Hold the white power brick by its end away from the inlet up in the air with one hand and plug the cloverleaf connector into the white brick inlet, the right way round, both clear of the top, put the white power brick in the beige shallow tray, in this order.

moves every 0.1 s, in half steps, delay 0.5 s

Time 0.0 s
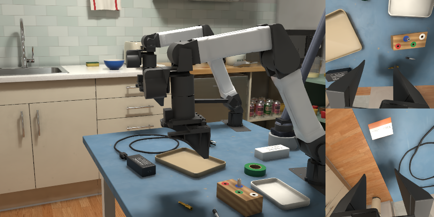C512 R497576608501600499518499402075 L524578463500600501519501402075

hold
R498502490498506498500 L502500504502510502500
R497504472494516494497 L505498512502524506500
R494506456490524492500 L513498523504542508500
R488508441488530490500 L527498533506556510500
R483512429486534489500 L534494545506564510500
R481514425486534489497 L538492552507570512500
R481512425486534489500 L538496552506570510500
R481512427486536489500 L540500550506570508500
R481510427486536489500 L540504548506570508500
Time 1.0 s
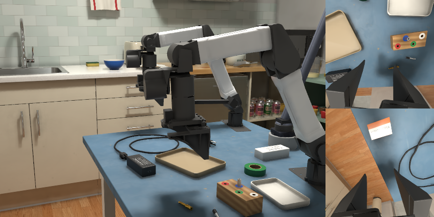C512 R497576607502600498515498401072 L525579463501600501515501401075

R483510425486536489496 L540504546506568506500
R483510423486536489500 L540504546506568508500
R481512423486536489500 L540502546506568508500
R477514421486536489500 L542502546506568508500
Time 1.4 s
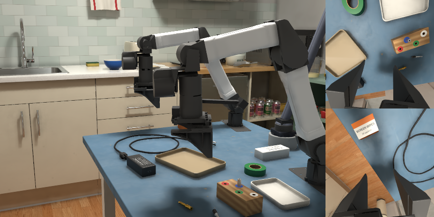C512 R495577599504600493503493400069 L530579469499600504489503401075

R471514421484536491497 L542502546508568506500
R467516421484536493500 L542504546508568506500
R467518423484534493500 L540504546508568506500
R467516421484534493500 L540506546508568506500
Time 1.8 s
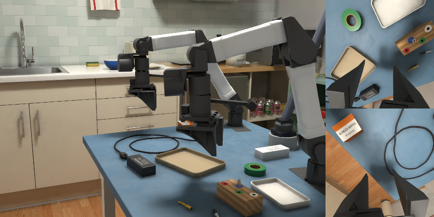C512 R492578591505599488490488401065 L537580475501600506462505408075

R469516421484534493497 L540506548506568506497
R469516419484534493500 L540506548506568504500
R469516421484536493500 L540504548506568504500
R469516421484536493500 L540506548508568504500
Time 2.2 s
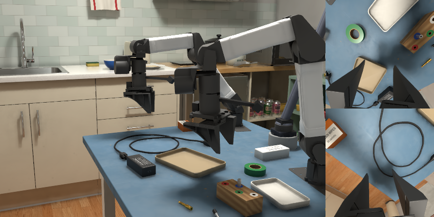C512 R489580583505598482477484404062 L543580481501600507439506421075

R469516421484536493496 L540506546508566504500
R467516423484536493500 L542508544508566504500
R467514421484536493500 L542506544508566504500
R467514421484534495500 L544506544508566504500
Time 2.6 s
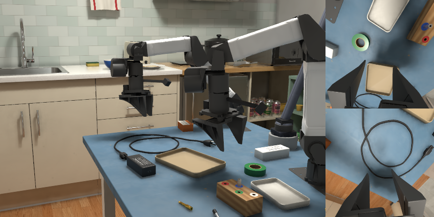C512 R485581574505597476463479410059 L549581488502600509418507444072

R465512418484534495497 L544506544508566504500
R467512419484534495500 L546506544508566504500
R469512419484534493500 L546506544508566504500
R469512419484536493500 L546508544508566502500
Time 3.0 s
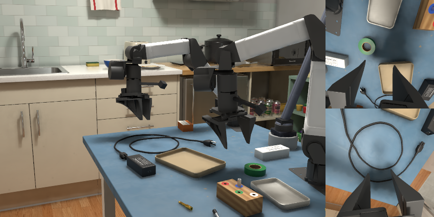C512 R483583567504596471452477415055 L554582493504599509407507465072

R467514419484536493496 L546508546508566502500
R465514418482536493500 L546508546508566502500
R465514418482536493500 L546510548508566502500
R463514418482534493500 L546510548508568502500
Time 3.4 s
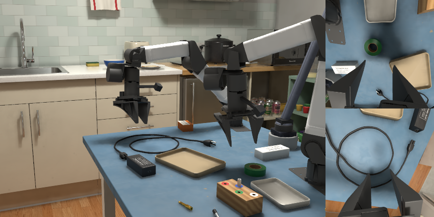C512 R480584557502594466440474425052 L561582499506599510400506495072

R461514422482534493500 L544512548508566504500
R461516422482534493500 L542512548508566504500
R461518422480534493497 L542514548508566504500
R465522422480534493500 L542516548510566504500
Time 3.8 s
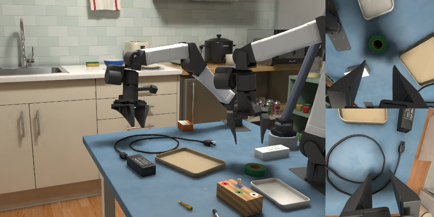C512 R477585549499592461430472435048 L567583505508599510403506522072

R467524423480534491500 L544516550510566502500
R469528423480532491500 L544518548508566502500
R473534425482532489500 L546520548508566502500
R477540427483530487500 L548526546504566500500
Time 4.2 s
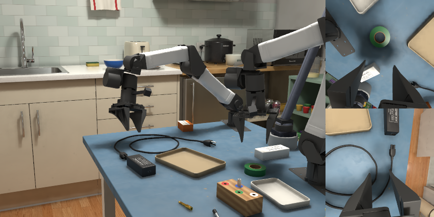C512 R474586541496590457421471446047 L573584511510599510413504549072

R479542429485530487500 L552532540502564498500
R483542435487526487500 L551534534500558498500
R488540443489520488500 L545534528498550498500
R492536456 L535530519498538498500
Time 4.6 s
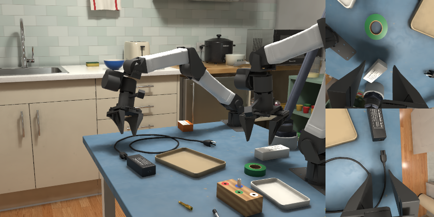C512 R470587534492587452415469457045 L578586516511599509427502568072

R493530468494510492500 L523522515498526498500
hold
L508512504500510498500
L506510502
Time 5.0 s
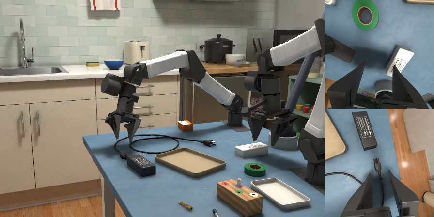C512 R467590525489584448410469470045 L585589522513599507450501587072

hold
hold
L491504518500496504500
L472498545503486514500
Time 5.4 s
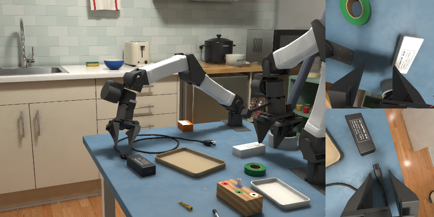C512 R467594522490585447407473475045 L588591524514599505461501592072

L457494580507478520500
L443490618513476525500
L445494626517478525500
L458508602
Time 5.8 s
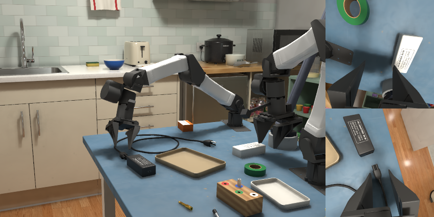C512 R467593521489584447407473475045 L588591525514599505462501592072

L474530559507490514500
L489548518500492508500
L496556498496496504500
L501560488494498502500
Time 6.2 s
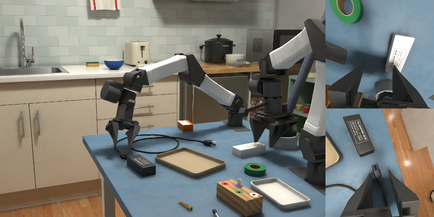C512 R467593521489584447407473476045 L583591533507600506456498590072

L505560484490498500500
L504550488
L504536494494498502500
hold
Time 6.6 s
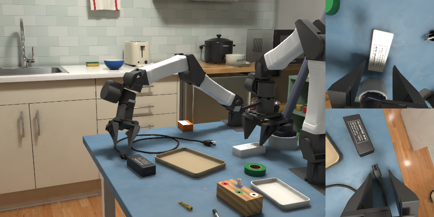C512 R467593521489584447407473476045 L580593541502599510453492588072

hold
L502514496498500502496
hold
hold
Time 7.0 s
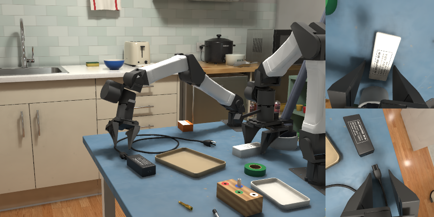C512 R467593521489584447407473476045 L581600538503600506452496588072

hold
hold
L500508496496500500460
L502508494496500500460
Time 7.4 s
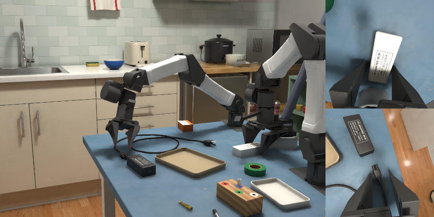C512 R467593521489584447407473476045 L581601539503600506452496588068

L502508494496500500460
L502508494496500500490
L502508494496500500490
L502508494496500500490
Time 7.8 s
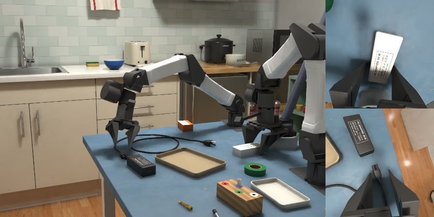C512 R467593521489584447407473476045 L581602539503600506452496588057

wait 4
L486472501500510504500
L468442507504520508500
L438438505504524508500
L405440510506524508500
L373450511512518508500
L360470508512512508500
L374498505510508508500
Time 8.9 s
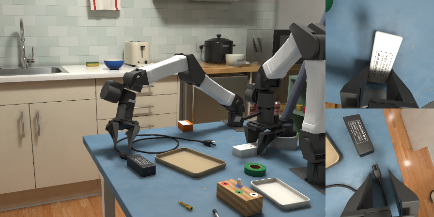C512 R467593521489584447407473476045 L581601538503600506453496588045

L402524502
L446546496498508500500
L480554491496508496500
L496544492496506494500
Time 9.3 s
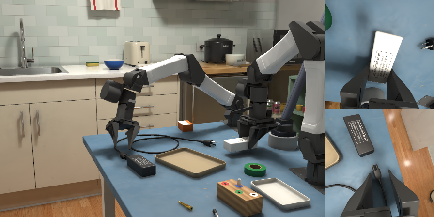C512 R467593521489584447407473476045 L571596539501600508457493590045

L504536490
hold
hold
L502516494498500498522
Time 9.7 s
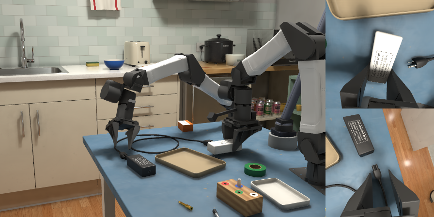C512 R467593521489584447407473476045 L558599537500600508458493590045

hold
hold
hold
R496508490 L500510494498500500500
R498518492500504496500 L494498490496496512500
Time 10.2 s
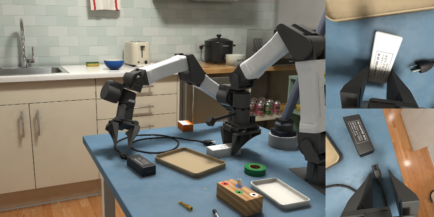C512 R467593521489584447407473476045 L558602536501600507459494591045

R500532496502506492500 L487484487491490526500
R502544498504508492500 L487476487486488541500
R502556500506508492500 L486470489484486553500
R502562500 L490478492480488557500
R504568500506506492497 L492488492478490557500
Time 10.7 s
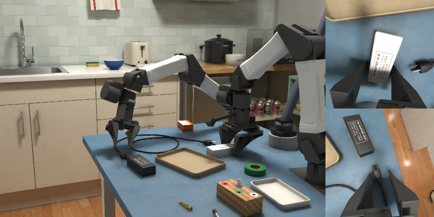C512 R467593521489584447407473476045 L558602536501600507459494591067

R504566500 L490496492478490557500
R504562498 L492500490478490557500
R504558498 L497508488476492553500
R504556496504502496500 L502514488476494549500
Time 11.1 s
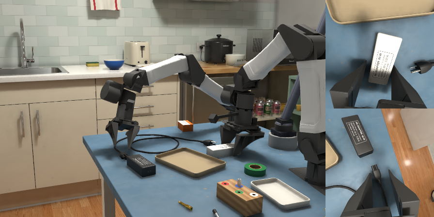C512 R467595521489584447406474478045 L558600536487599500459494591067

R506554498 L506516490478496543500
R506552498506502496500 L508518492483498535500
R508548498506502494497
hold
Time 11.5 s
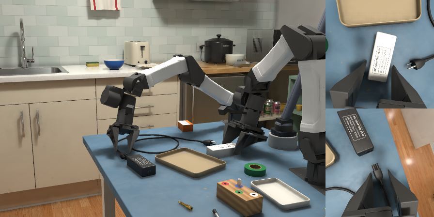C512 R467598522490585448405476479042 L559600536469595493459493591067

L498506492496498512500
R508546500506500494495 L498506494498498508494
hold
hold
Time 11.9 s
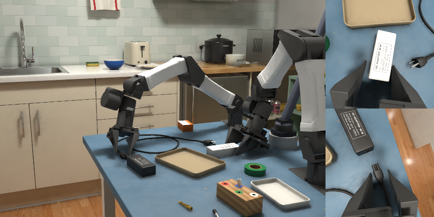C512 R467600521490585448405476479039 L561602536453587484460495592067

hold
hold
R506544500506500494466 L500508494496500502460
L502508494496500502460
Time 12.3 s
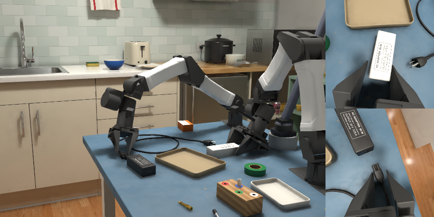C512 R467600521490585448405476479034 L561602536450585483460494591061

L502508492496500502490
L502508492496500502490
R508544500 L502508492496500502490
hold
hold
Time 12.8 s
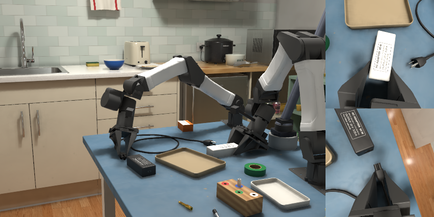C512 R467600521490585448405476479022 L560602536450585483459494591045

hold
hold
R508550502506500494510
R508556502508500494506
R510558502508500492500
R508562504508500492472
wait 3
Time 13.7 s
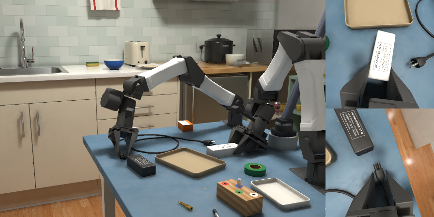C512 R467600521490585448405476479028 L560602536450585483459494591045

R532520509506494494500
R551484514504486494500
R569478519504482494500
R583480525508478490500
R587486526508478488500
R577490519506480490500
R560492512
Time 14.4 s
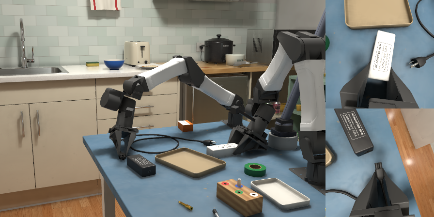C512 R467600521490585448405476479021 L560602536450585483460494591045

R546492508
hold
hold
hold
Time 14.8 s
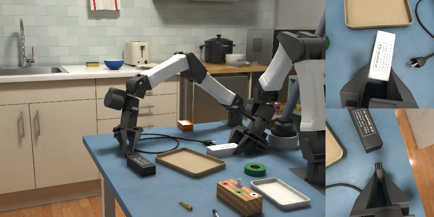C512 R473600524494586449406478474021 L560602536450585483460494591045

R522490499500494498514
hold
hold
R520490499
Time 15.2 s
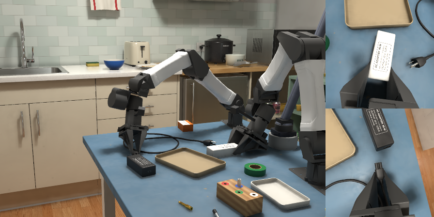C512 R477600525498587450407480470021 L560602536450585483460494591045

R520494501504496496500
R518510509516502493500
R513528515528506489500
R506534506536508490500
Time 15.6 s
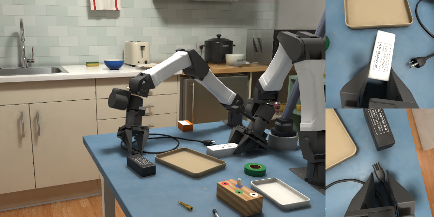C512 R478600525498587450407480469035 L560602536450585483460494591045

R496538494538510494500
R494542492532508495495
hold
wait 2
R507530512512504493470
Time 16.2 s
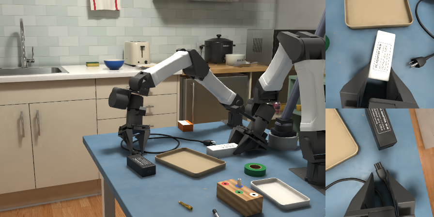C512 R478600526499589454407483469035 L560602536450585483460494591045

R508530510
hold
L500508494496500502500
hold
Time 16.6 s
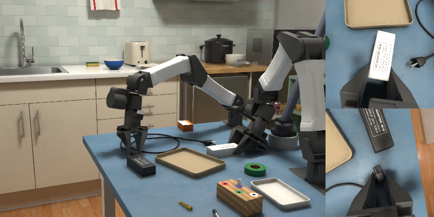C512 R476601523497592462406484469030 L560602536450585483460494591045

hold
R504512504504502498510
R498498500500500500500
R490496506500502502500
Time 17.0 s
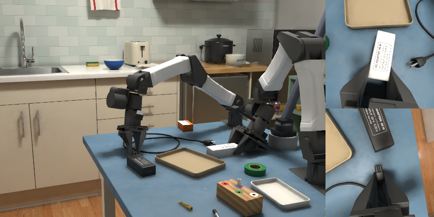C512 R477601524497593463406485470021 L560602536450585483460494591045

R485496513500504500500
R483496513
hold
hold
hold
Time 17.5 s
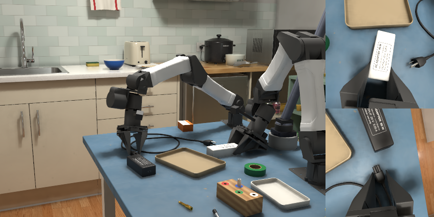C512 R476601524497593463406485470031 L560602536450585483460494591045

R490508510
R492520512502502496500
R491526514
R493532514504502494469
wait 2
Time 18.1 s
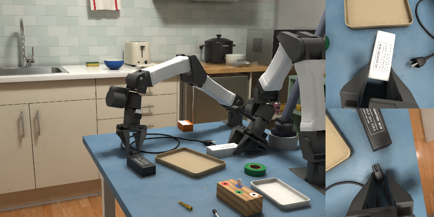C512 R475600525496593463406485471031 L560602536450585483460494591045

hold
hold
hold
R498532510504502496510
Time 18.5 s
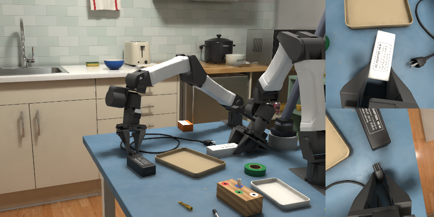C512 R474600526496593463405485472021 L560602536450585483460494591045

R498532510504502496506
hold
hold
R500536508504500494500
R506548504502500490500
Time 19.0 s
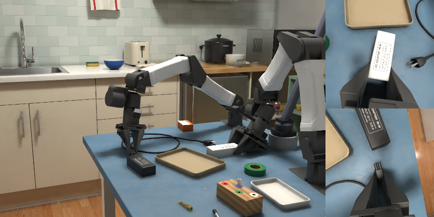C512 R474600526497593463405485472021 L560602536449585483460494591045

R510554504502500488500
R510552504
R510550504502500488473
hold
hold
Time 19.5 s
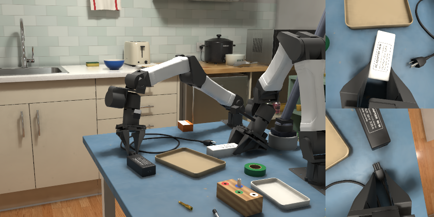C512 R474601526497593463405486472027 L560602536449585483460494591045

hold
R508552506506500492500
hold
hold
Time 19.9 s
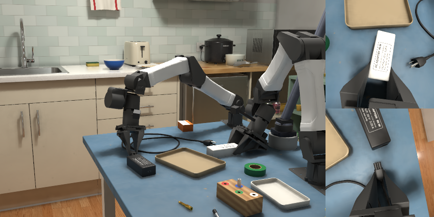C512 R475601525498592462405487472021 L560602536449585483460494591045

R494504498502502504500 L496464492494500508500
R482458493495504516500 L488422492493500514500
R488418501491500526500 L476386493493498520500
R497384514489494536500 L458358502495498526500
R526364537487488535500 L431354517493496534500
R552354556485482535500 L407368524484492541500
R571362573483478531500 L387386523476486545500
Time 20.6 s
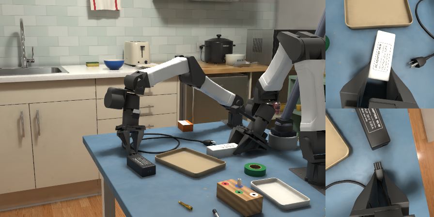C512 R475601525499592461405487472021 L560602536450585483460494591045

R584384588487476527500 L373400521470482547500
R590408598489476522500 L369410525470478547500
R592420604491476518500 L373412529476478547500
R594422604493478516500 L383414531482480543500
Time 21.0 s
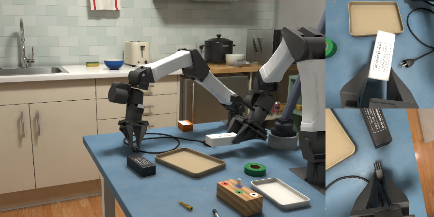C512 R477594528494591460406481471021 L558590537447583481459494591045

R592418600 L399424530488482540500
R593424572493484514500 L425438519
R592436540494486512500 L452452506489492526500
R578458509496490510500
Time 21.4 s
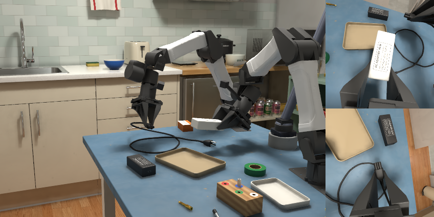C512 R490578541488589455412470464021 L542580542438572470451494587045

R557480488498494506500 L482468493
R537492482500496504500
R519498483
hold
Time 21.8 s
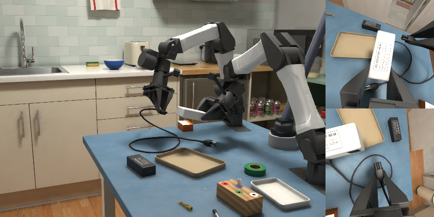C512 R500568553484586452417462460021 L531574547433565464445489583045

L484472499
hold
hold
hold
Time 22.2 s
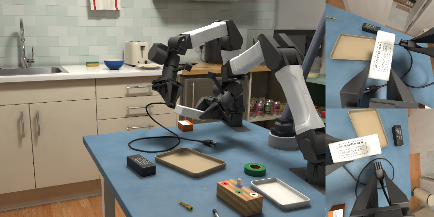C512 R508566551485586451419461456021 L530574546433564462445491583045

hold
hold
hold
hold
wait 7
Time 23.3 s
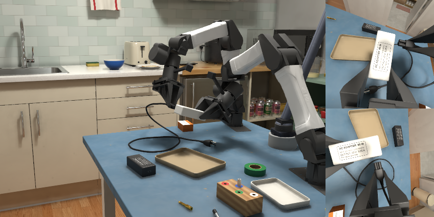C512 R507566551484586451419461457021 L530574546433564462445491583045

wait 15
R510500500504506496500
R518506501508510492500
R524506497508510490500
R526508497
R524506499
R518504503506506494500
hold
hold
R512502506504504496500
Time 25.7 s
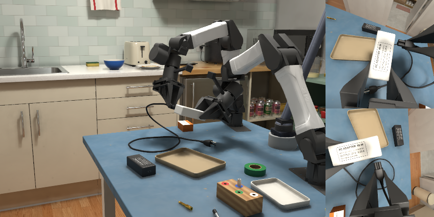C512 R508566550484587453418462458021 L530574546433564462445491583045

hold
hold
hold
hold
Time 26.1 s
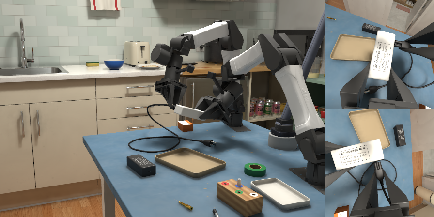C512 R509567549485588454416464459021 L530574546433564462445491583045

hold
hold
hold
hold
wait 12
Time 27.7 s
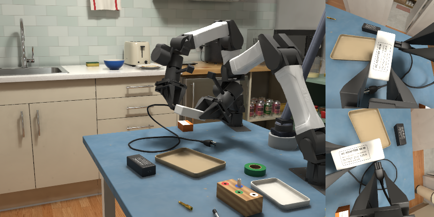C512 R509567550485588455416465459021 L530574546433564462445491583045

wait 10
R512494495498502496500 L486470501495500514500
R513488487494502494500 L488466501495502514500
R511488482492502494500 L488464503497502514500
R509486480 L488462503497504514500
R509486480 L488460503
R511486480492502496500
R513486481492500496500
R519486477490496496500 L488462505
R529484471488490496500 L485460513499506516500
R541482466484484493500 L485460523501508518500
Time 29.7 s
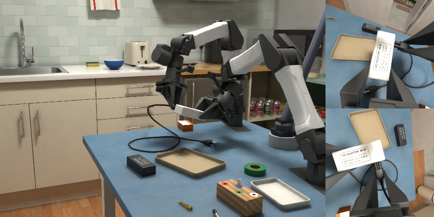C512 R510567549486588454415466460021 L530574546433564462445491583045

R546480464484482493500 L483458529503510520500
R548478462482480491500 L483456533503512520500
R548478462 L483456533
hold
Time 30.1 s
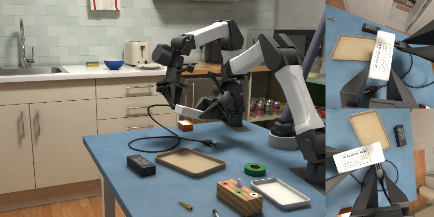C512 R510567548486588454414466461021 L530574546432563462445491583045

hold
R570466443475472487500 L478448551505518524500
R595454424465462481500 L473440569507522530500
R622440405457452476500 L470432587509528534500
R647426390449442470500 L470424607512534541500
R669412377441432464500 L471414623514538545500
R692400366434424457500 L472404639516542549500
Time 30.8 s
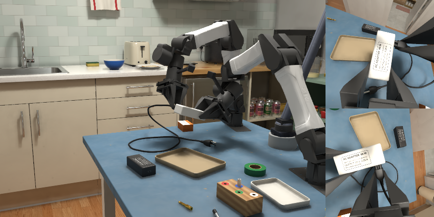C512 R511566547487587453415466460021 L530573547432563463446490583045

R704392360430420453500 L474398649518546553500
R712388359428416449500 L474396655520546555500
R712388359 L473396657
R710388365428420447500 L474398653520546553500
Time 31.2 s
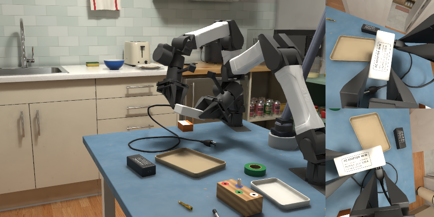C512 R512566546487587452416465459021 L530573547431562463446491584045

L474398653
hold
hold
R681404377436434453500 L474408635518540547500
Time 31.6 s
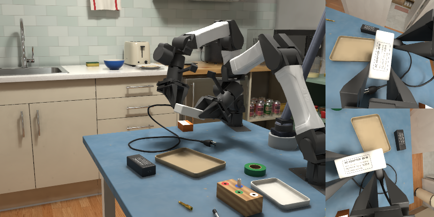C512 R513565544488587451418464456021 L530572548430561463447491585045

R655418388446444460500 L475420615516536543500
R626434401455454468500 L476430595514530537500
R600450416465464475500 L479438573513524531500
R573464435477474481500 L482448551509518524500
R546476456487482487500 L485456531507510520500
R521488477496492494500 L490462512503504516500
R500500498504500500500 L492468492501498512500
R483508515510508504500 L497472478500492508500
R473514529516512507500 L499476466498490506500
R471514531518514507500 L500476464496488506500
R475514527516512507500 L501476472
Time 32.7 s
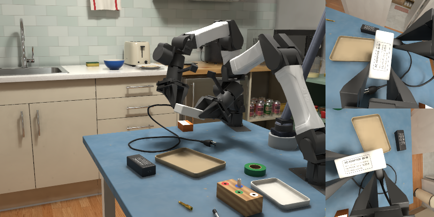C512 R512566544487587453418464455021 L530573548431562464447491585045

R492506512510506502500 L499472486498496510500
R506500496502498498500 L494468498499500512500
R508498494 L492468502
hold
R506498496
R504498498502500498500
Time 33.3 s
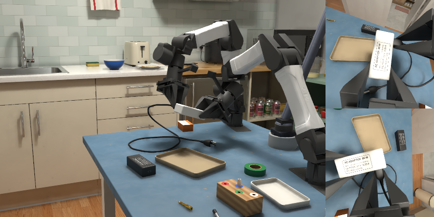C512 R511566546486588454418464456021 L530573547432563463446491584045

R504498500502500498521
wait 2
R502498498
R504494500
R513472517502494500500
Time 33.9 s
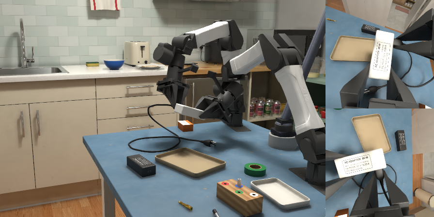C512 R512566545486588454418464456032 L530573547432562462446491584045

R523448535502490500504
R517430561506488504500
R505418582510488508519 L492472498502502510500
R481430613517494513500 L491486488510502502500
R466462633528500511511 L489504472520502495500
R460504632532504503500 L489524435525500485500
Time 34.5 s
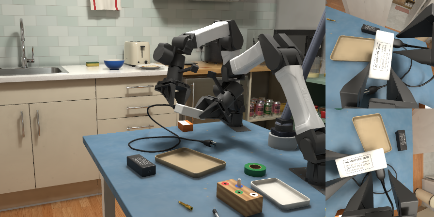C512 R512566545487588455418465455042 L530573547431562462446491584045

R463536621534506495500 L486534401527496477500
R476540589528502491500 L483536381527494475500
L481536375527494475500
L483536379525494477500
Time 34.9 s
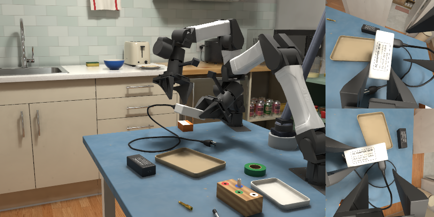C512 R511558554486589457420464452074 L530573547431563463446490584045

L485532389521494481500
R498502508 L486522405519494485500
L487512421514494493500
L488500447512496499500
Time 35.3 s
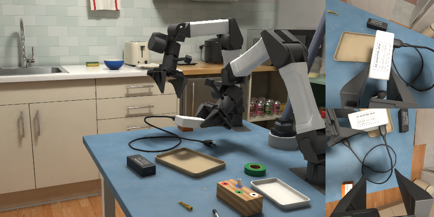C512 R506560568484593467418469452075 L530580535439571465443491582045

hold
hold
hold
hold
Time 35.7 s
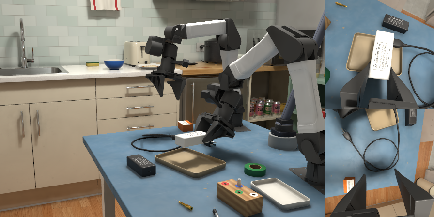C512 R506563571487595471417474450075 L529587517452581467437493577045

hold
L486498501504500508500
L484518503506500508500
L486534503
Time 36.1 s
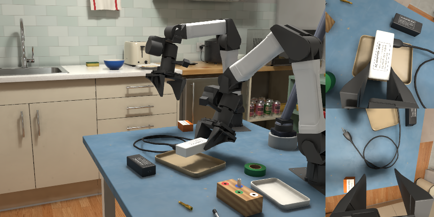C512 R506563571487595472418474450075 L529589510457585469434494575045

L486548503504500506500
L490550500500500504500
L492548498
L498546498498500500500
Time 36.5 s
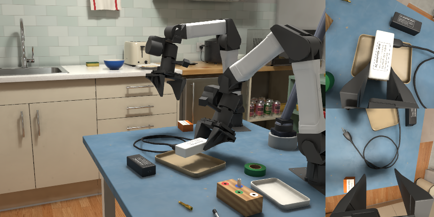C512 R506563571487595472418474450075 L529590511456585470435493576045

L502542496498500496500
L502532498
hold
L502520496500500496500
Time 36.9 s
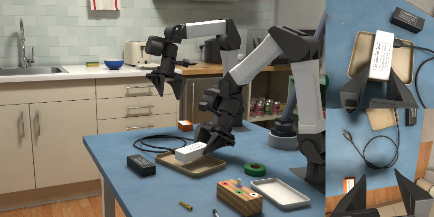C512 R506562571487595472418474450075 L529595512456585472435491575045

hold
hold
L504520498500500496519
hold
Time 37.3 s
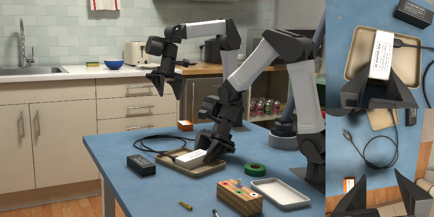C512 R506562571487595472418474450075 L529600511457586472435493576045

hold
hold
L506512494
L508486492498500494500
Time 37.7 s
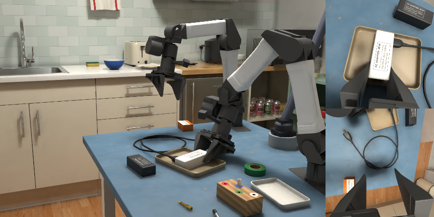C512 R506562571487595472418474450075 L529600511457586471435493576047

L512458491498500492500
L517436487502494490500
L517414487506488492503
L509400482516476495500
L503404468520464495500
L506420450520454491500
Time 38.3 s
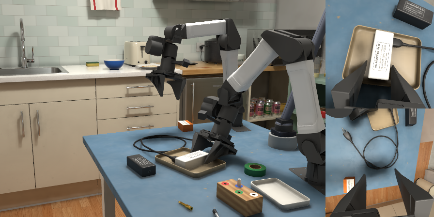C512 R506562571487595472418474450075 L529600512457586472435492576064

L509436438521448487504
L513444432521446485500
L513448434523446485503
L509454436521446485500
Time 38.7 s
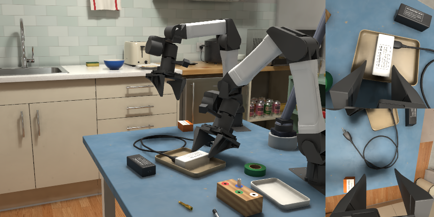C512 R506562571487595472418474450075 L530593511460587471434494574067

L505460438521448487500
L496464446518452489500
L492470456514460493500
L495482470510470492500
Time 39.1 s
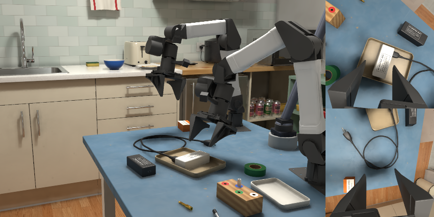C512 R506562571487595472418474450075 L529584505467590472421490560071

L499492484
hold
hold
hold
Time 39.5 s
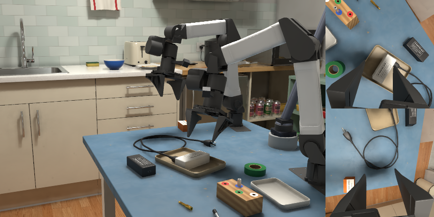C512 R506562571487595472418474450075 L528578496477593473409489541074

hold
hold
L496502502
hold
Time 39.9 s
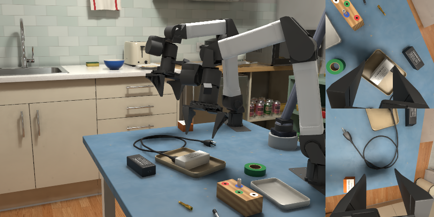C512 R506562571487595472418474450075 L527575492481595474405490530074

hold
hold
hold
hold
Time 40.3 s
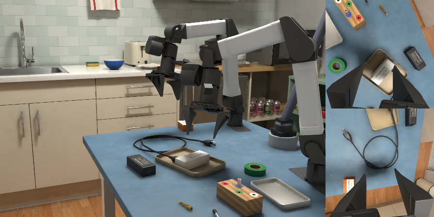C512 R506562571487595472418474450075 L527575492482595474405490529074

hold
hold
hold
hold
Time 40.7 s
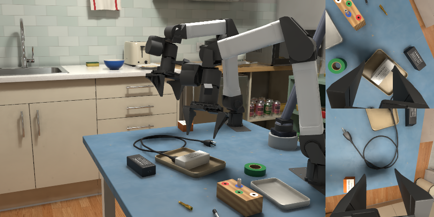C512 R506562571487595472418473450075 L527575492482595474405490529074

hold
hold
hold
hold
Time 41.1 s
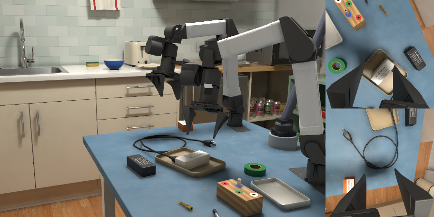C512 R506562571487595472418473450075 L527575492482595474405490529074

done
